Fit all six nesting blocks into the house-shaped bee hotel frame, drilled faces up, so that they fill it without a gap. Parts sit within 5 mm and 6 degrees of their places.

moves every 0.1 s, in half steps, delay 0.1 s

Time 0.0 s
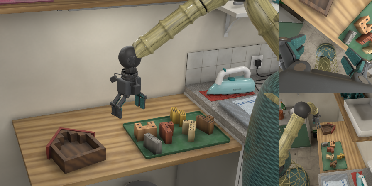C526 R498704629500600500571500570112e597581649

hold
B501500506
B503500521
R499500498 B506500539
R495502496 B509500551
R495502496 B509500555
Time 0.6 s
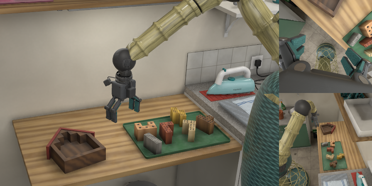C526 R489704614500600500564500577112e585581645

B508500549
B506500536
B503500517
R503498505
hold
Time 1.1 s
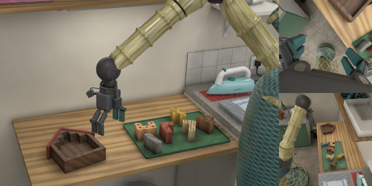C526 R481704598500600500555500584112e574581639

hold
hold
hold
hold
hold
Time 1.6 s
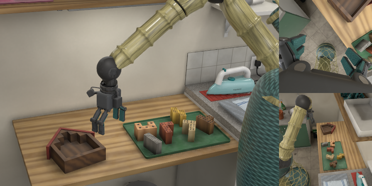C526 R481704599500600500555500584112e574581639

R505500506500500500489
R510500514500502500477
R523502534500506500500
R537506557500508500483
R552520577500510500500e536486545
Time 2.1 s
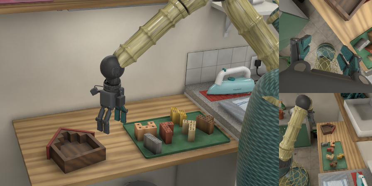C526 R486704606500600500558500582079e578578643

R560536585500512500486e535492550
R560552590500514500500e527496548
R558562589500514500487e520502544
R559566587501512498500e517506541
R561566588501512498500e513510540
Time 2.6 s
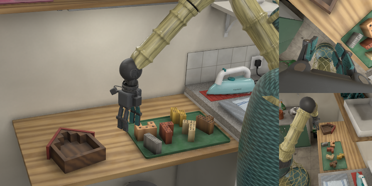C526 R502719630500600500567500574055e585578656

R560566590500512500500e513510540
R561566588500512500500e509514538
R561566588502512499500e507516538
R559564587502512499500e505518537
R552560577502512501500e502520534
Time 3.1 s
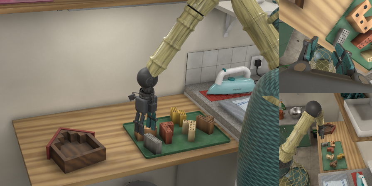C526 R519737655500600500575500566055e588582668

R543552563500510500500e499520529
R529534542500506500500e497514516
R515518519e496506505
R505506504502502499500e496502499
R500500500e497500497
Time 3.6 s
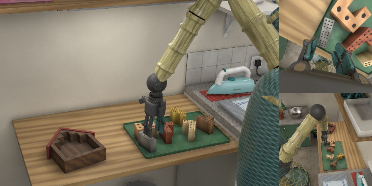C526 R526746665500600499579501562055e588586673

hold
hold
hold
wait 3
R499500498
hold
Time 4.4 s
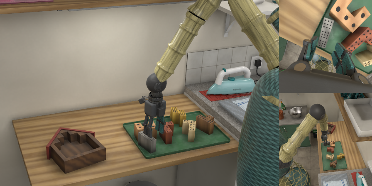C526 R525746665500600500579500561055e588586673

hold
hold
R495498503
R488498507
R478500512500498500500
R469500518
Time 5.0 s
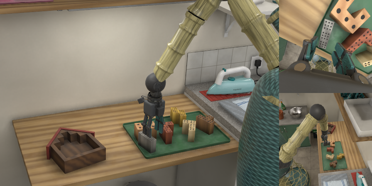C526 R524746666500600500579500561055e587587674

R472500516
R483502509
hold
hold
hold
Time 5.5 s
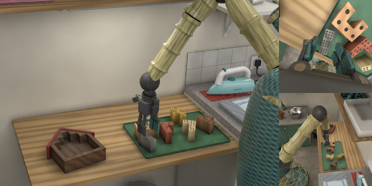C526 R519746669500600500578500562055e586589676

hold
hold
R499504502
R501510502
R502522501
R500528500501500502500
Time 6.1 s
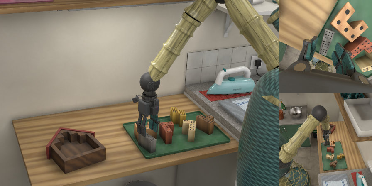C526 R519748669500600500579500562055e585591676

R500530500
R501528498500500500500
R500520500
R499510502e496510507
R500504500
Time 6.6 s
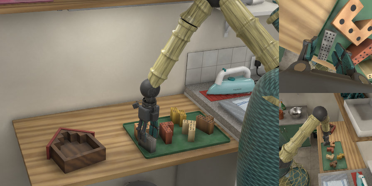C526 R519755669499600500578500562055e581594676

hold
hold
R501500498500500500466
hold
hold
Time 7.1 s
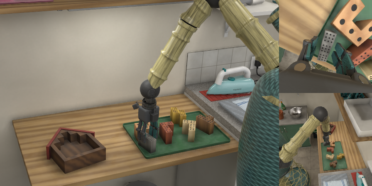C526 R519755669499600500579501562055e580594676

hold
hold
hold
hold
R500500500
hold
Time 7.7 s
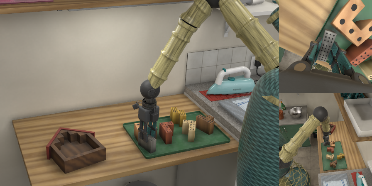C526 R519755669499600500579500562030e581594676

hold
R500488500
R500474500
R500448500
R496424499
R483418495e544464501
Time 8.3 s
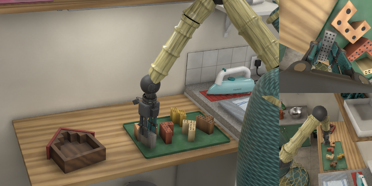C526 R518744669499600500579501562030e587588675

R463430491e527480502
R434458490e493504496
R410482487500502500500e462524488
R398496483e446536485
R395498482499502502500e441540482
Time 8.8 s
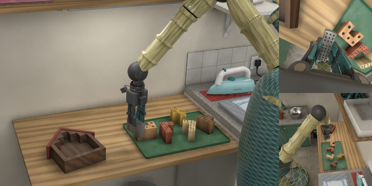C526 R500734666500600500579500561030e583590674

R395500482499502502500e439544479
R396500483501504502500e441548480
R395502482
R395500482
R398500483499502502500
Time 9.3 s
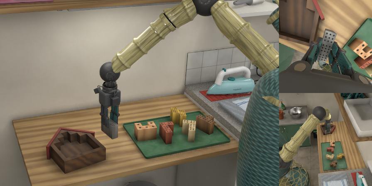C526 R471734662500600500580500559030e567604667

R407500484
R426504488501502502500
R450506493
R476510497
R492512498
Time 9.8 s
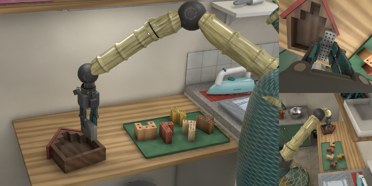C526 R453735659499600500581501558030e556615662

R500510500500500500500
hold
hold
hold
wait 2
R501500498
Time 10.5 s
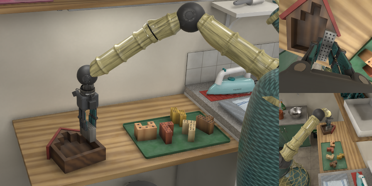C526 R453737659499600500581501558030e556616662

R502504499
R502508499
R500510500e499510510
R500514500e497512510
R500520500e495512503
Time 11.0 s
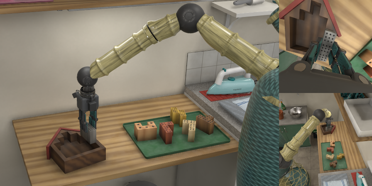C526 R453739659499600500581500558030e555617663

R501528498
R501536498
R500540500
R500534500
R500526500
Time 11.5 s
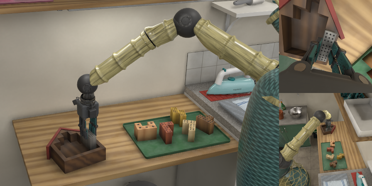C526 R453749659499600500581500558030e553623663

R502518501
R502508501
R500502500
hold
hold
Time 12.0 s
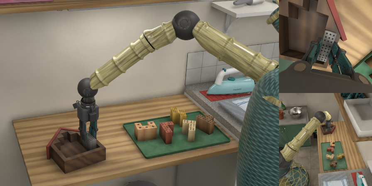C526 R453751659499600500581501558030e552624663

R500500500500500500510
R500500500500500500508
hold
hold
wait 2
R500488500
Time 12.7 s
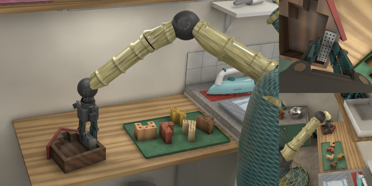C526 R453751659499600500581501558038e552624663

R500476500
R504458501500498500500
R511450505500494500510
R529462515500484500500
R549482525500472500516e539472543
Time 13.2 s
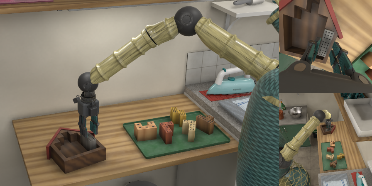C526 R455742660499600500579501561047e556617664

R569494536500462500500e550474561
R583498544498456499510
R590500547498452499500
R588500546500450500511
R588500546501450498500
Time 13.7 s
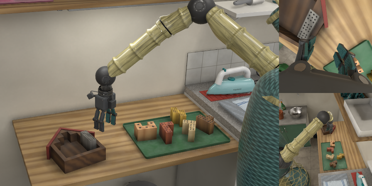C526 R476741671498600500549501587070e573609682

R588500546501450498510e572486566
R588500546501450498500e576492567
R590500547501452498500e577494563
R588502546501452498500
R586506545501452498500
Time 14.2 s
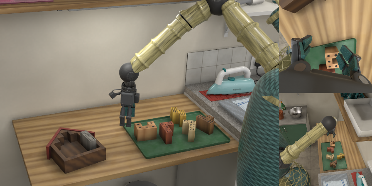C526 R500741684499600500504500600086e594606699

R576520540501458498500
R561528531501466498500e548518542
R538526520501480498500e529518530
R518516510500490500500e510510514
R506506502e501502502
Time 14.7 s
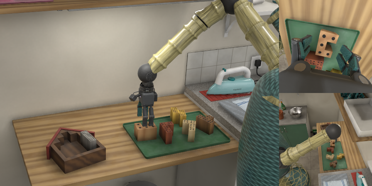C526 R516747693499600500473500596086e605609708

hold
hold
hold
hold
hold
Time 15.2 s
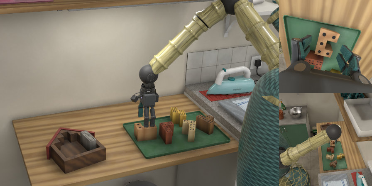C526 R517747693499600500472500596086e605609708

R500504500
R501510504501500498500
R501518504
R499526502
R500528500
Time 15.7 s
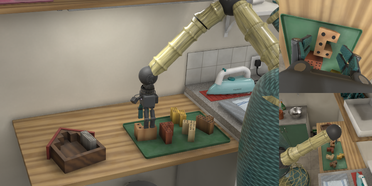C526 R517751693500600500472500596086e603611709

R499524498
R499516498
R501508498
R500504500
hold
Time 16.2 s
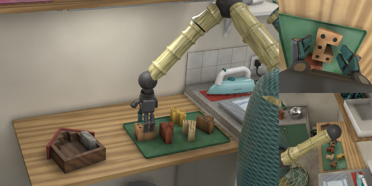C526 R517755693500600500472500596086e601613708

hold
R501498498500500500467
hold
hold
R500500500
hold
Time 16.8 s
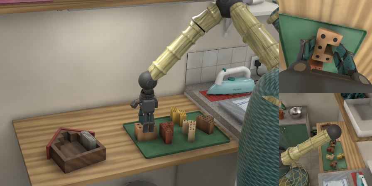C526 R517755693500600500472500596062e601613708

hold
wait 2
R500490500
R500474500
R495446496500504500500e525476499
R488422492500512500500
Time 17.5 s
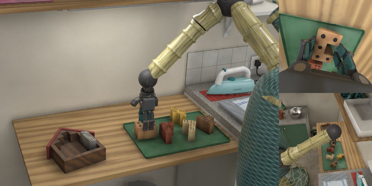C526 R517750693500600500473500596063e603610708

R474412482500528500500
R456416472500546500500
R440438463500562500500e462462447
R432464456500570500500
R428484455500574500500
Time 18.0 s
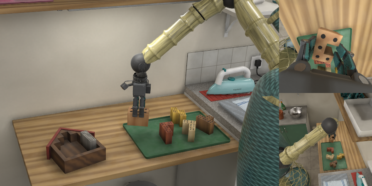C526 R504731685500600500520500598063e597599696

R427494457500576500500
R430498455500576500500e429496432
R430498455499574502500
R429498457499574502500
R430500455499576502500
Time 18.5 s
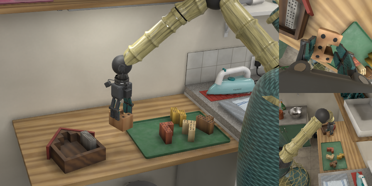C526 R485731673500600499580500561063e578597675

R430500455502576501500e439508420
R430498455502574501500
R430498455499576502500
R430496455499576502500
R430498455500574500500e448524423
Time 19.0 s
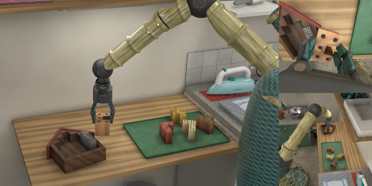C526 R465731661500600499600500492063e561601653

R430498455500574500500e450530426
R430500455502576501500e453534429
R431498458502574501500e462540455
R439500460499566502500e470542482
R451504470499554502500e477538487
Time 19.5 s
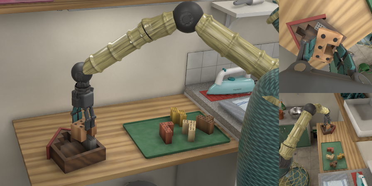C526 R447731649500600500572500430063e549612639

R469508480499536502500e483526486
R485510489499518502500
R495506494
R500502500500502500500
hold
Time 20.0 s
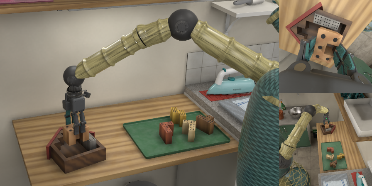C526 R442733646499600499558500418063e546616636

hold
hold
R502500499502500501500
R504502499502500499500
R502506501
R500510500
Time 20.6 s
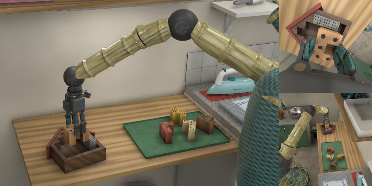C526 R442734646500600500558500418063e546616636

R502516501
R502520501
R500524500
R500530500
R500536500
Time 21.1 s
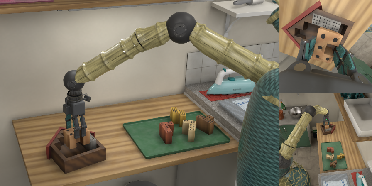C526 R442739646500600500558500418063e544620636

R501538498
R501538498
R501538498
R500528500
R502518501
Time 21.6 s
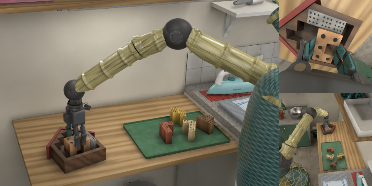C526 R442750646500600500558500418063e541626636

R502508501
hold
hold
R500500500500500500510
R500500500500500500508
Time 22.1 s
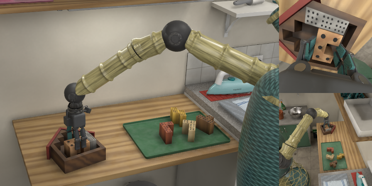C526 R442752646500600500558500418063e541627636

hold
hold
R501500498
hold
hold
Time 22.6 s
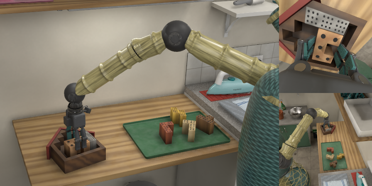C526 R442752646500600500558500418071e541627636

hold
R500488500
R500474500e507486504
R501458498e511476504
R504452499500500500508e515468500
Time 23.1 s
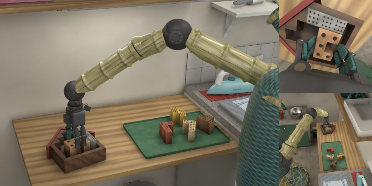C526 R442747646500600500558500418071e543624636

R515464507500502500500e516466503
R531484514500504500512e518466510
R555496525500504500500
R577498536500506500509
R590498540500508500500
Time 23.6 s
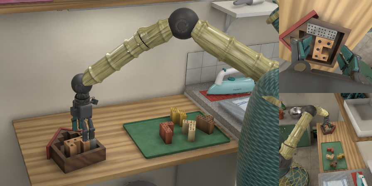C526 R454742651499600501555501416094e549612639

R596498542501508498509
R596500542501508498500e543448530
R595500544501510498510
R595500544500510500500
R595498544500508500500
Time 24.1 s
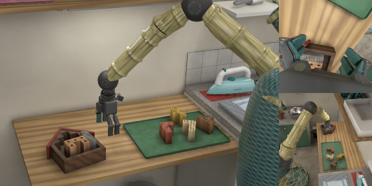C526 R480742663499600501548501412112e561597646

R595498544501508498500
R593500543501508498500e543466530
R593500543501508498500e544468532
R596500542501510498500e544468528
R594498541501510498500
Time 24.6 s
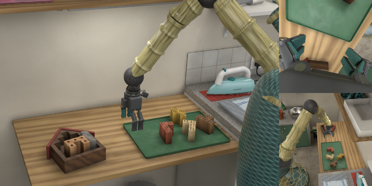C526 R506742675499600501540502408112e573587654

R594500541501508498500
R594506541500508500500
R593514543500508500500
R583526538501508498500
R568534529501506498500e511510533
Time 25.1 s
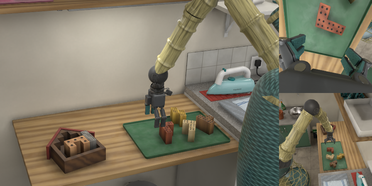C526 R531746686499600501533502406112e583582662

R543530517501504498500
R522518509
R508508502
hold
hold
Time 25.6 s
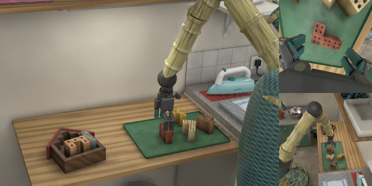C526 R537750689500600502531502405112e584584666

hold
hold
R501504498
R499508498
R499518498498498501500
R500524500
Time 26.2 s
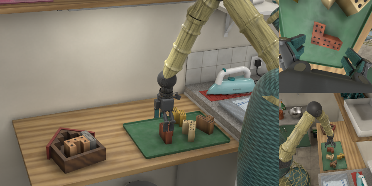C526 R537752689499600501531502405112e583586667

R502526501
R500522500
R499514498
R501508498
R500504500
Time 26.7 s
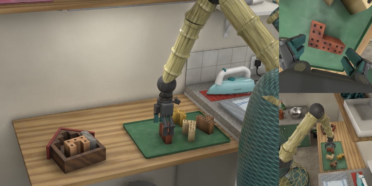C526 R537757689499600500532501405112e580589669

hold
hold
R500498500500500500472
hold
hold
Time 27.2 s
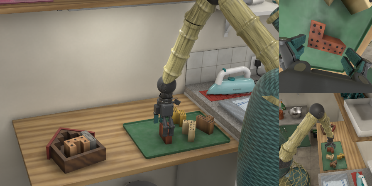C526 R537758689499600500532501405101e580589669

hold
hold
hold
R501488498
R499472498
R493444496500496500500
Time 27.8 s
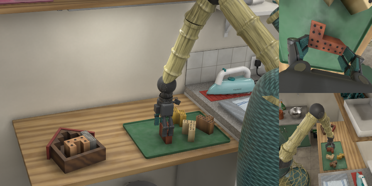C526 R537756689499600500532501405094e582587668

R485422489500490500500e544452480
R464412474500476500500e543452476
R441420461501460498500e529466475
R419444450501448498500e505488485
R408472445500440500500e484510497
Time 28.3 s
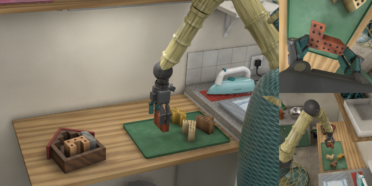C526 R527736682499600501553501415094e589578662

R405490442500438500500e472524504
R406496440500438500500
R407498440499438502500
R407498440499438502500
R407500440499438502500e459544512
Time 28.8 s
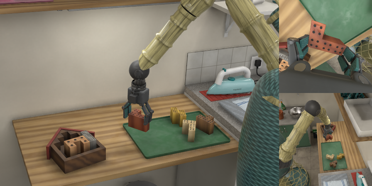C526 R502733666500600501592501460094e580586663

R406500440498438499500e458550514
R407498440498438499500e455552509
R407498440499438502500e453554502
R407498440499438502500e452556500
R409500441499440502500e449560495
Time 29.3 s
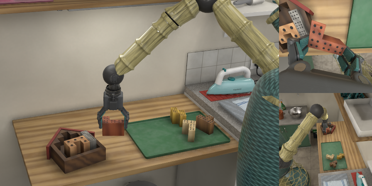C526 R476733650500600500598500519094e567601664

R418502448499446502500e455556490
R432504456499454502500e461552490
R455508469499470502500
R477510485499486502500
R493506496499494502500
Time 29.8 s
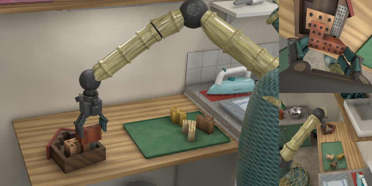C526 R458734639500600499582500557094e557613662

hold
hold
hold
hold
R502504501
R502510501
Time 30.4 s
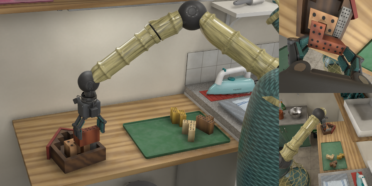C526 R458735638500600499582501558094e557614662

R502516499
R501522498
R500528500
R500532500
R500536500
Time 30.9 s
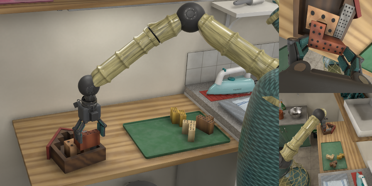C526 R458741638500600499582501558094e555617662

R500540500e490524505
R501542498
R500538500
R500530500
R502518501
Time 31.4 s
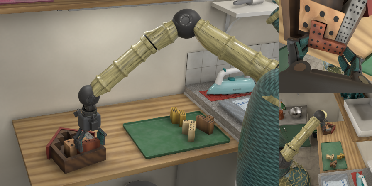C526 R458752638500600499582501558094e551624662

R502506501
hold
R500500500
hold
R500502500500500500510
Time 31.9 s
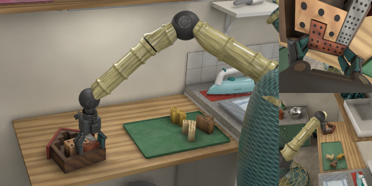C526 R458754639500600499582501558094e551624662

R500502500500500500508
hold
R501498498
hold
hold
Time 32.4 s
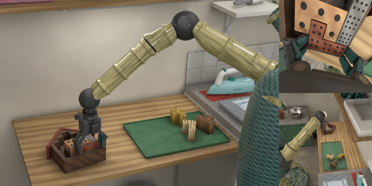C526 R458754638500600499582501558102e551624662

hold
R500488500
R501474498
R501458498
R504452501e517474507
R516466509500496500500
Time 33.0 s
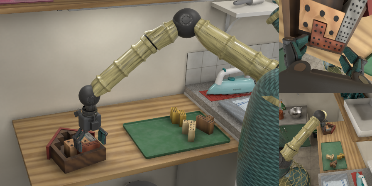C526 R458747638499600499582501558102e554619662

R535486517500492500503
R558498528500488500500
R578500539500486500505e548466548
R591498545500482500500
R597500546501480498500
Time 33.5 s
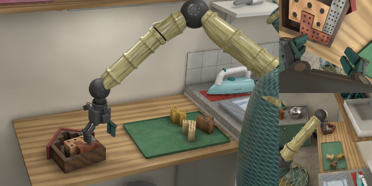C526 R473745645499600499575501566108e565610672

R597500546501482498500e559468552
R595500546501482498503
R596500548499480498500
R596500548501480498500
R597500546501482498500e569478546
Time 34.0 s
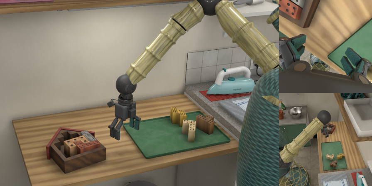C526 R499745659499600499562501579111e582601685

R595498546501482498500e573482550
R594500548500482500500e574484546
R594500548500480500500e573484543
R597500546501480498500e575486542
R595500546501482498500e578488539
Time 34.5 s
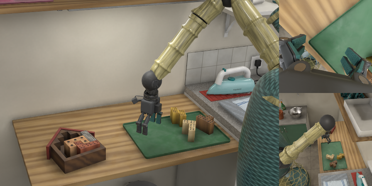C526 R525745672499600499546501589111e603596698

R595500546501482498500e583490538
R596500548501482498500e585492537
R594498548501482498500e588494533
R595500546501480498500e593498533
R595500546502480499500e596500529
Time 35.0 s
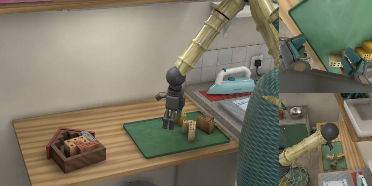C526 R552745685499600499530501595111e628595708

R592502547502482499500e596502527
R583512542501484498500
R569524534501486498500
R544524522
R522516511501496498500
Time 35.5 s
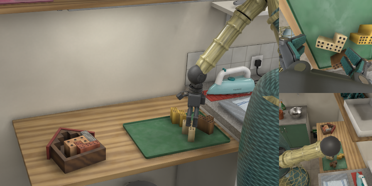C526 R574749696499600499514501599111e647597714

R507508504
hold
hold
hold
hold
R500504500
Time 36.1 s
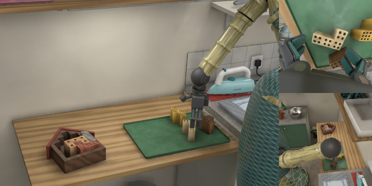C526 R575750697500600499513501599111e647598714

R499510502502502501500e493504502
R499516502
R499520502
R500522500
R501520498
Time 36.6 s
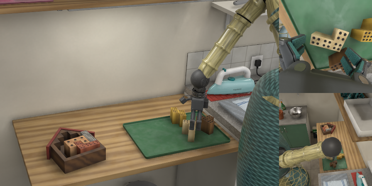C526 R575754697500600500514500599111e643600715

R500514500
R500508500
hold
hold
R500500500500500500474
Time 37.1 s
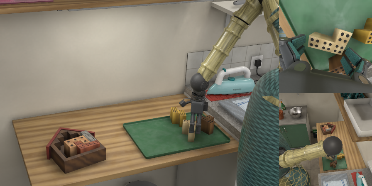C526 R575757697500600500514500599111e641600715

hold
hold
hold
hold
hold
R499488498
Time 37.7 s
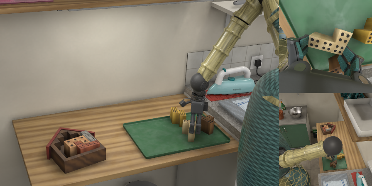C526 R575757697500600500514500599094e641601715

R499474498e521490498
R495450496500502500500e538480493
R487426494500508500500e543468482
R464414483500518500500e521460471
R438418470500526500500e488458465
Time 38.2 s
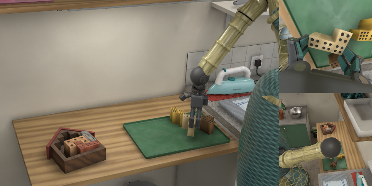C526 R573745697499600500519500598094e649594712

R417440464500536500500e447464463
R405464461500542500500e418472460
R402484457500544500500e400480457
R403496456499546502500e396488456
R403500456499546502500e397492454
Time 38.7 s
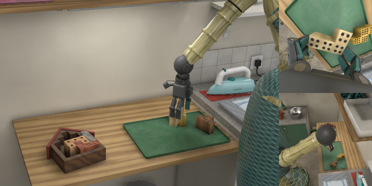C526 R550733686500600500553500585094e626586700

R402500457499546502500e400494451
R402500457501546502500e406498446
R400498457501546502500
R402498457499546502500
R403498456499544502500
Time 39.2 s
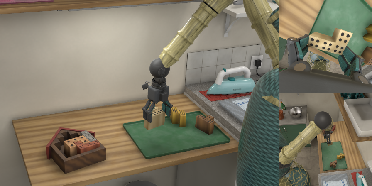C526 R523733674500600500584500554094e600586685

R402500457501544502500e420512442
R402500457501546502500
R404500458499546502500
R404498458499546502500
R402498457501544502500e431524439
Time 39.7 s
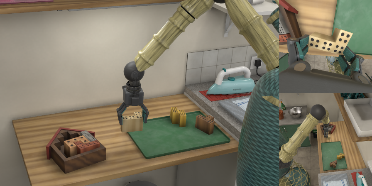C526 R496733662500600500599500513094e578590668

R403498456502544501500
R405500456500546500500
R402500457499546502500
R402500457501544502500e441540440
R404498458501544502500
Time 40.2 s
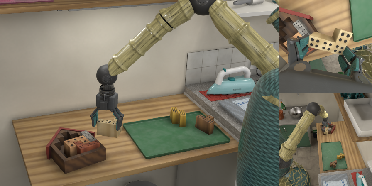C526 R469733650500600500595500469094e560600650

R404498458501544502500
R405498456499544502500
R403500456499544502500e448568457
R406500459502544501500e452576471
R416502466502540501500e456574468
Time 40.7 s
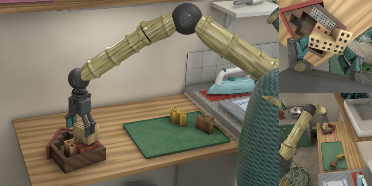C526 R443733637500600500574500433094e545618636

R430504470501532502500
R455508478501522502500
R478512491499510502500
R494508500499504502500
hold
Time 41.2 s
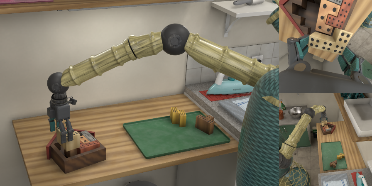C526 R429735631500600500557500418094e539629630

hold
hold
hold
hold
hold
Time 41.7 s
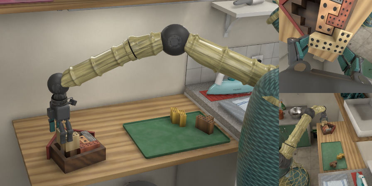C526 R429735631499600501557501418094e539629630

hold
R500502500501498498500
R499504502
R499508502
R499510502
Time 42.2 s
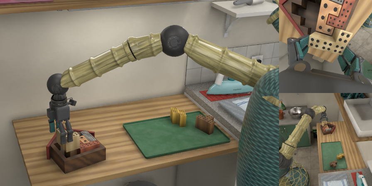C526 R429736632500600501558500418094e539630630

R500514500
R500520500
R500526500
R500530500
R502534499
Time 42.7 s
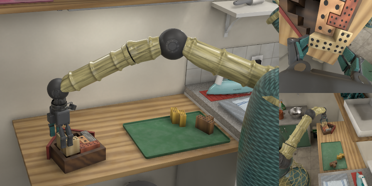C526 R429743632500600501557500418094e538634630

R502538499e495524515
R501538498e494530525
R500536500e495528517
R502530501
R501518498
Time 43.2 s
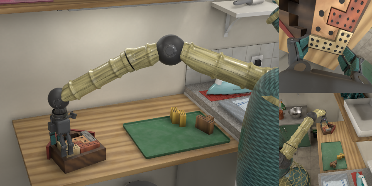C526 R429753632500600501557500418094e536641634

R501506498
hold
hold
hold
R500502500500500500510
R500502500500500500508
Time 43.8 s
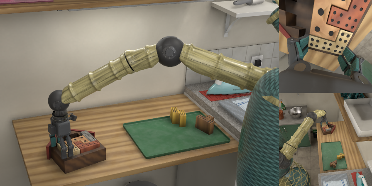C526 R429754632500600501557500418094e536641634

hold
hold
hold
hold
R500488500
R500474500
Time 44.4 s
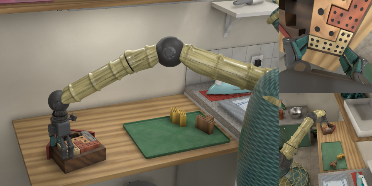C526 R429754632500600501557500418102e536641634

R506458502
R515454507500500500503
R536466519500500500503
R561488531
R579498543e538432545
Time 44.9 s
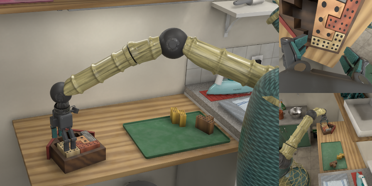C526 R435745635500600501558501418105e541628637

R590498548498498499503
R595498550
R598498549501498498503
R596500548501498498500e545444539
R594500550501498498500e547450544
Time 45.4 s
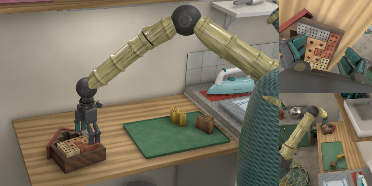C526 R460745648499600501559501419110e554609648

R595500550e548452542
R595500550501498498500e548456540
R596498548
R595500550501498498500
R594500550
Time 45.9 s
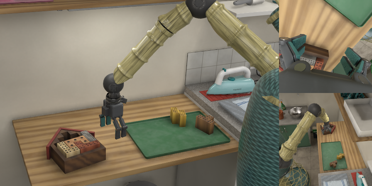C526 R486745661500600501560501420110e567597659

R594500550498498499500e552468541
R595500550e555470544
R597500551501498498500e553472539
R594500548e552474535
R594500548501498498500e555476533
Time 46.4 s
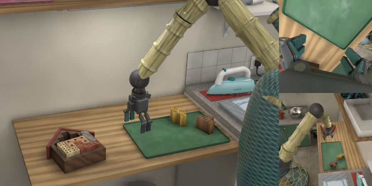C526 R512745675499600501562501421110e582588670

R594500548e555478533
R595498550500498500500e557478532
R595500550e557480532
R594500548501498498500e557484532
R594500548e560484531
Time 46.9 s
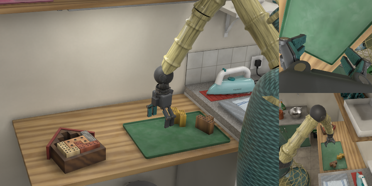C526 R538745689499600500563501422110e598583679

R594500550501498498500e560486529
R595500550e562486530
R596500548e564488530
R594500548500498500500e566490529
R594500548e569492527
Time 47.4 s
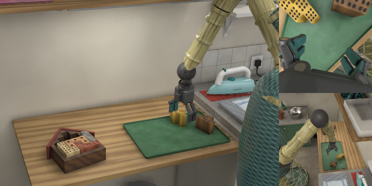C526 R565746703499600500564501423110e617579688

R596500548502498499500e570494526
R592502549502498499500
R583514542501498498500
R569524536
R543524524
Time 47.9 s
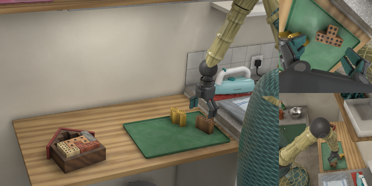C526 R589748715498600500566501425110e634580696

R522516511
R508508502
hold
hold
hold
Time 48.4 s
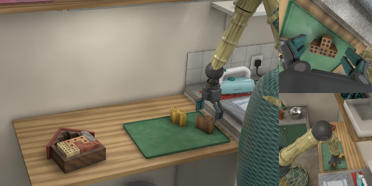C526 R594751718499600501566501425110e633582697

hold
R498502499
R498508499
R496514499501500498500
R496518499
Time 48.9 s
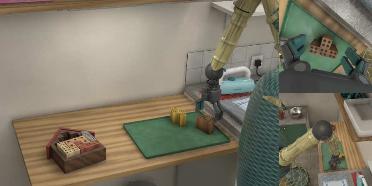C526 R593753718500600501566501425110e631583698

R498520499e490516514
R500518500e495516515
R502512501e491510508
R501508498e493506502
Re498502501
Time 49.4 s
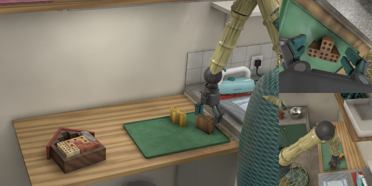C526 R593757718500600501566501425110e628586700

Re498500499
hold
R500500500500500500474
hold
hold
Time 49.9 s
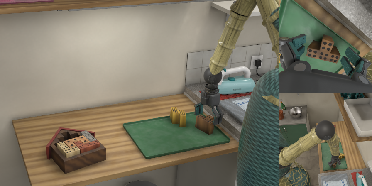C526 R593757718500600501566501425096e628586700

hold
hold
hold
R501488498
R499472498
R493444496500498500500
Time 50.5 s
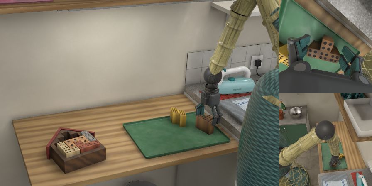C526 R593756718500600501566501425094e630584699

R483422493500496500500
R459412483500490500500
R433418473500484500500
R411442469501478498500e496486480
R400470465498474499500
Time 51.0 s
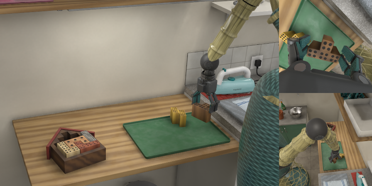C526 R582735713500600501573501431094e637574690

R396488464498474501500
R397496462499474502500
R395500459499474502500e437520502
R395500459499474502500e442526505
R397500462499474502500e441526503
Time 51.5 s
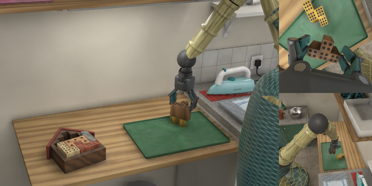C526 R554733703501600501587500452094e621579690

R399500463499474502500e439528500
R397500462499474502500e439530500
R397500460499474502500e440532498
R397500462499474502500e439532496
R399500463499474502500e439534494
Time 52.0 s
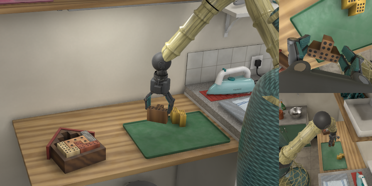C526 R526733692501600501597500475094e604587689

R399498463499474502500e439538494
R397498460500474500500e438540491
R397498462501476502500e436542489
R399500463501476502500e438542485
R399500463499474502500e438544485
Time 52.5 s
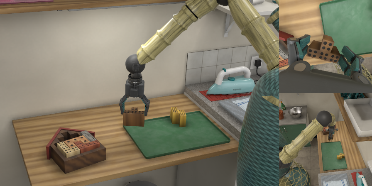C526 R497732682500600501600500499094e586598686

R399500463499474502500e436548483
R397500462499474502500e437550479
R397500462499474502500e437554474
R399498463501474502500e435554472
R399498463501474502500e437556468
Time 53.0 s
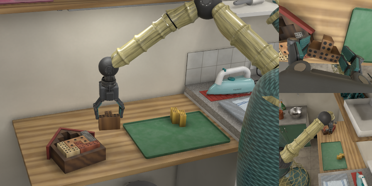C526 R469732672500600500597500524094e569612679

R397500462499474502500e436562464
R397502460500474500500e436568457
R399500463502474501500e436572451
R399500463501474502500e437576445
R408500466501478502500e444576445
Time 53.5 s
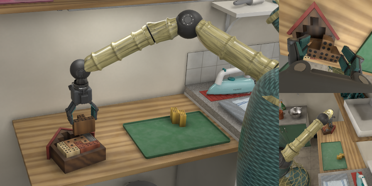C526 R441732661501600500588499547094e550632667

R423502470501482502500e451568447
R451508483501488502500e467550463
R475512492501494502500e482528478
R492506500
R498500499
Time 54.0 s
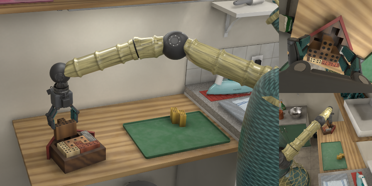C526 R426734656500600501582500557094e542644658

hold
hold
hold
hold
hold
R500504500498498499500
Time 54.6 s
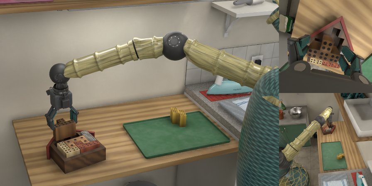C526 R426734655499600501582500557094e542644658

R500510500
R502516501
R502520501
R500526500
R500532500
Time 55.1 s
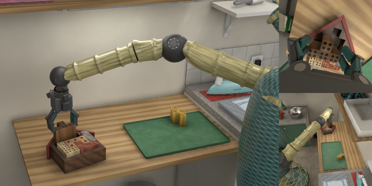C526 R426740656500600500581500558094e542647658

R500536500
R501540498
R500542500
R500538500
R501530498
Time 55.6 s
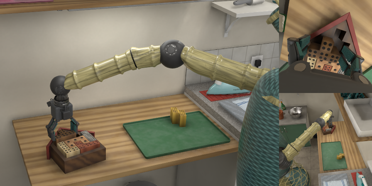C526 R426751656500600500582500558094e540654657

R501520498
R500508500
hold
hold
R500500500500500500510
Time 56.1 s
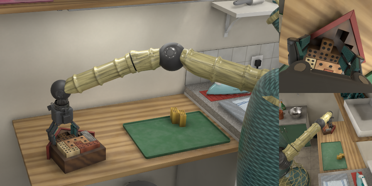C526 R426753656500600500581500558094e540655657

R500500500500500500508
hold
hold
hold
hold
R500488500e503496505
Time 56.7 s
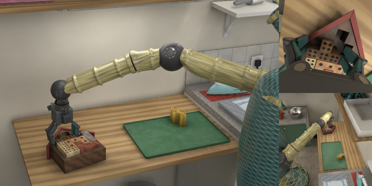C526 R426753656500600500581500558102e540655657

R500472500e506488508
R505450504
R515440511500502500490
R538454526500504500500
R559478539500506500484
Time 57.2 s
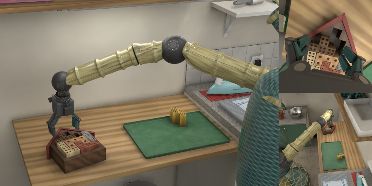C526 R430742658499600500582500557092e544645662

R576494553498508499500
R586498560499510498490e559444573
R590498561499510498500
R591498559498510499489
R591500559500510500500e565452560
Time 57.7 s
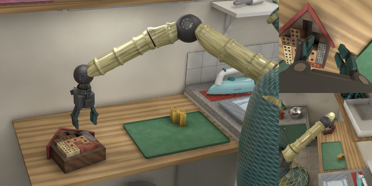C526 R453741674499600500587501550065e560628680

R590500561501510498490
R591500564499510498500
R590500561499510498500e564466549
R591500559501510498500e565470547
R590498561501510498500e566470543
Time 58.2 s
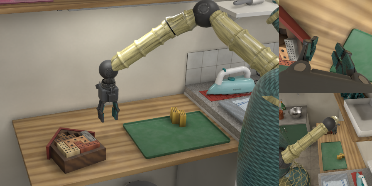C526 R478742691499600500591501541055e578618694

R590498561501510498500e567472541
R588498561499510498500
R589500559498510499500
R590500561500510500500e571478534
R590498561501510498500e573482535
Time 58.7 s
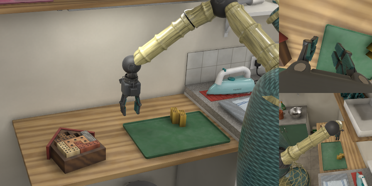C526 R502742708499600499595501532055e598610705

R589498559501510498500e572486532
R589500559501510498500e572488531
R591500559501510498500
R589500559500510500500
R588498561500510500500e576494525
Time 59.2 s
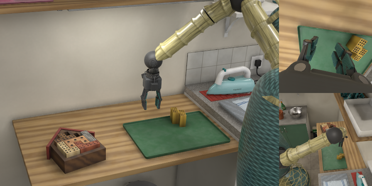C526 R527742724499600500597501523055e619606713

R589498559501510498500e578498526
R589502559501510498500e575500521
R580510554501508498500e564504517
R566516543501508498500
R542518527
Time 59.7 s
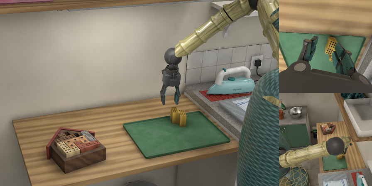C526 R550744740499600499599501514055e638607719

R521516513
hold
hold
R499498498
hold
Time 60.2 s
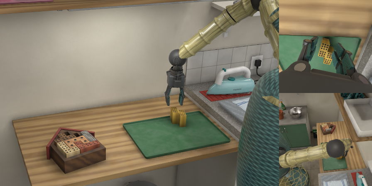C526 R552746741500600500599500514055e639608720

R500500500
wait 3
R500504500
R500510500500502500500
R500520500
R500528500
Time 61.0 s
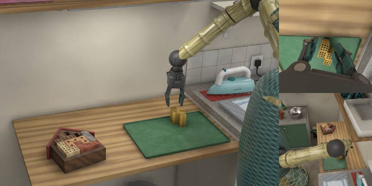C526 R552748742500600500599500513055e638609720

R500528500e493518510
R500524500e495518509
R500518500e494512505
R499510498e495506503
R499502498e498500501
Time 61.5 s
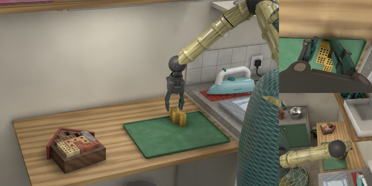C526 R552754742500600500599500513055e636612722

Re498500499
hold
R500498500500500500466
hold
hold
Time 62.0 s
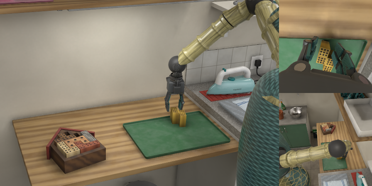C526 R552754742500600500599500513039e636612722

hold
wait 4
R501490498
R498474499
R495448496
R488424492500498500500e521468486
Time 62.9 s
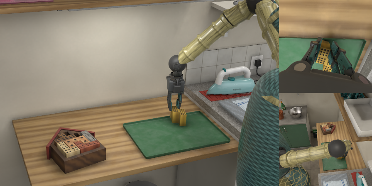C526 R552751742500600500599500513030e638609720

R467414479500496500500e510466482
R443418468498494499500e486468477
R422438459499492498500e457478476
R412462452501490498500e437490479
R409484449500490500500e427500480
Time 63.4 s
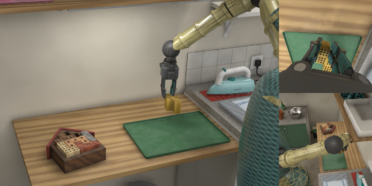C526 R538731735500600500598500518030e631602714

R407494448499490502500e424508481
R407500448499490502500e424512481
R406498450499490502500e425514479
R409498449499490502500e426516475
R409500449500490500500e427518473
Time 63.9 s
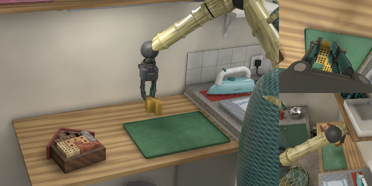C526 R513730721500600499596500528030e610605708

R409500449500490500500e425522473
R407498448499490502500e427522471
R407498448499490502500e428524468
R409498449502490501500e429528466
R409498449502490501500
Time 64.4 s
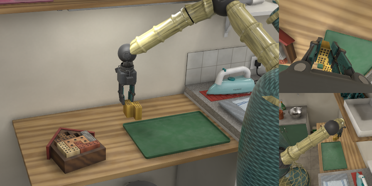C526 R488730707500600499593500537030e589612699

R409500449499490502500
R409500449499490502500
R409498449499490502500e431540460
R408498451500490500500e433546459
R408500451502490501500e433548452
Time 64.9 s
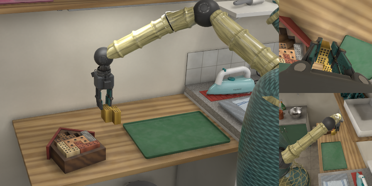C526 R463730693500600499589500545030e569623688

R409500449501488502500
R409498449499490502500
R409496449499490502500
R410500452502490501500
R420502454502492501500
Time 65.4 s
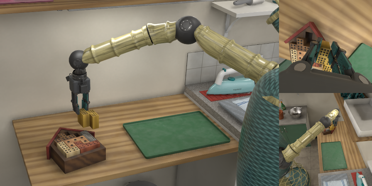C526 R437730679500600499584500554030e550639670

R432504462501492502500
R457508476
R480510490500498500500
R494506498
hold
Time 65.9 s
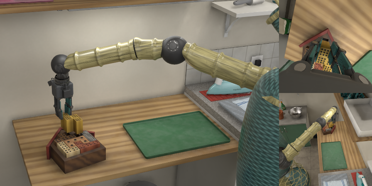C526 R424732672500600500582500558030e542651660

hold
hold
hold
hold
hold
R502504501
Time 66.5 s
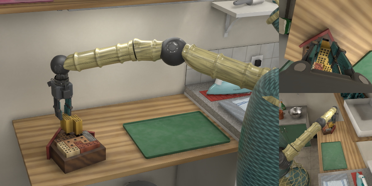C526 R424732672500600500582500558030e542651660

R502510501
R500516500
R500520500
R501528498
R501534498e500524506
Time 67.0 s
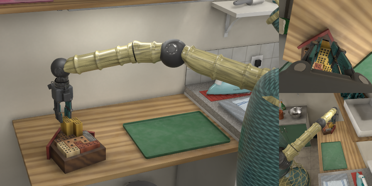C526 R424737672500600500582500558030e541653660

R500538500
R499538502
R502540501
R500538500
R500528500
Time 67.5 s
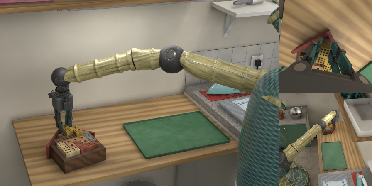C526 R424748672500600500582500558030e540661660

R500520500
hold
hold
hold
R500500500500500500510
R500500500500500500508
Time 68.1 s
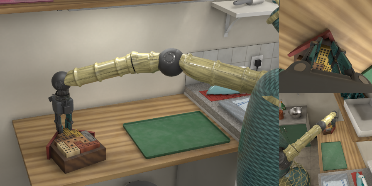C526 R424751672500600500582500558030e540663660

hold
R501500498
hold
hold
hold
R500488500
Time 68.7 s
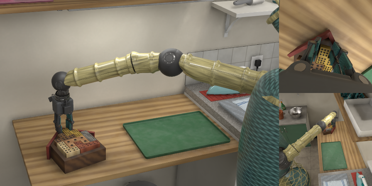C526 R424751672500600500582500558038e540663660

R502470499
R507442496
R517422491500500500540
R538412478500500500540e536396532
R561416466498500499540e550380541
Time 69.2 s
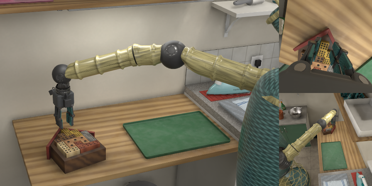C526 R427738671500600500582500558050e545646664

R572436462498500499540e555388538
R572464462499500498531e547412525
R551486472e533448516
R528498484
hold
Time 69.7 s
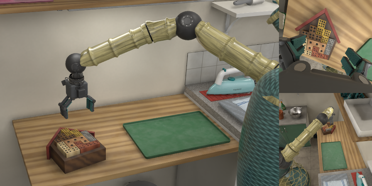C526 R443726662500600500581500558112e555625670

R502502499
R501500498500500500500
hold
hold
hold
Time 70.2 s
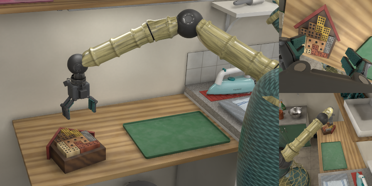C526 R444726661500600500581500558112e556625670

hold
hold
hold
hold
hold
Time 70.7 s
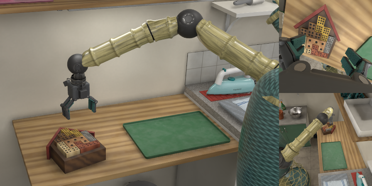C526 R444726661500600500581500558112e556625670

hold
hold
hold
hold
hold
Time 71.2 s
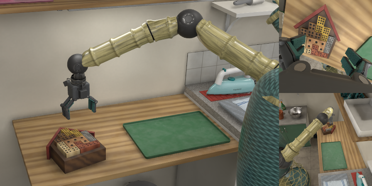C526 R444726661500600500581500558112e556625670

done
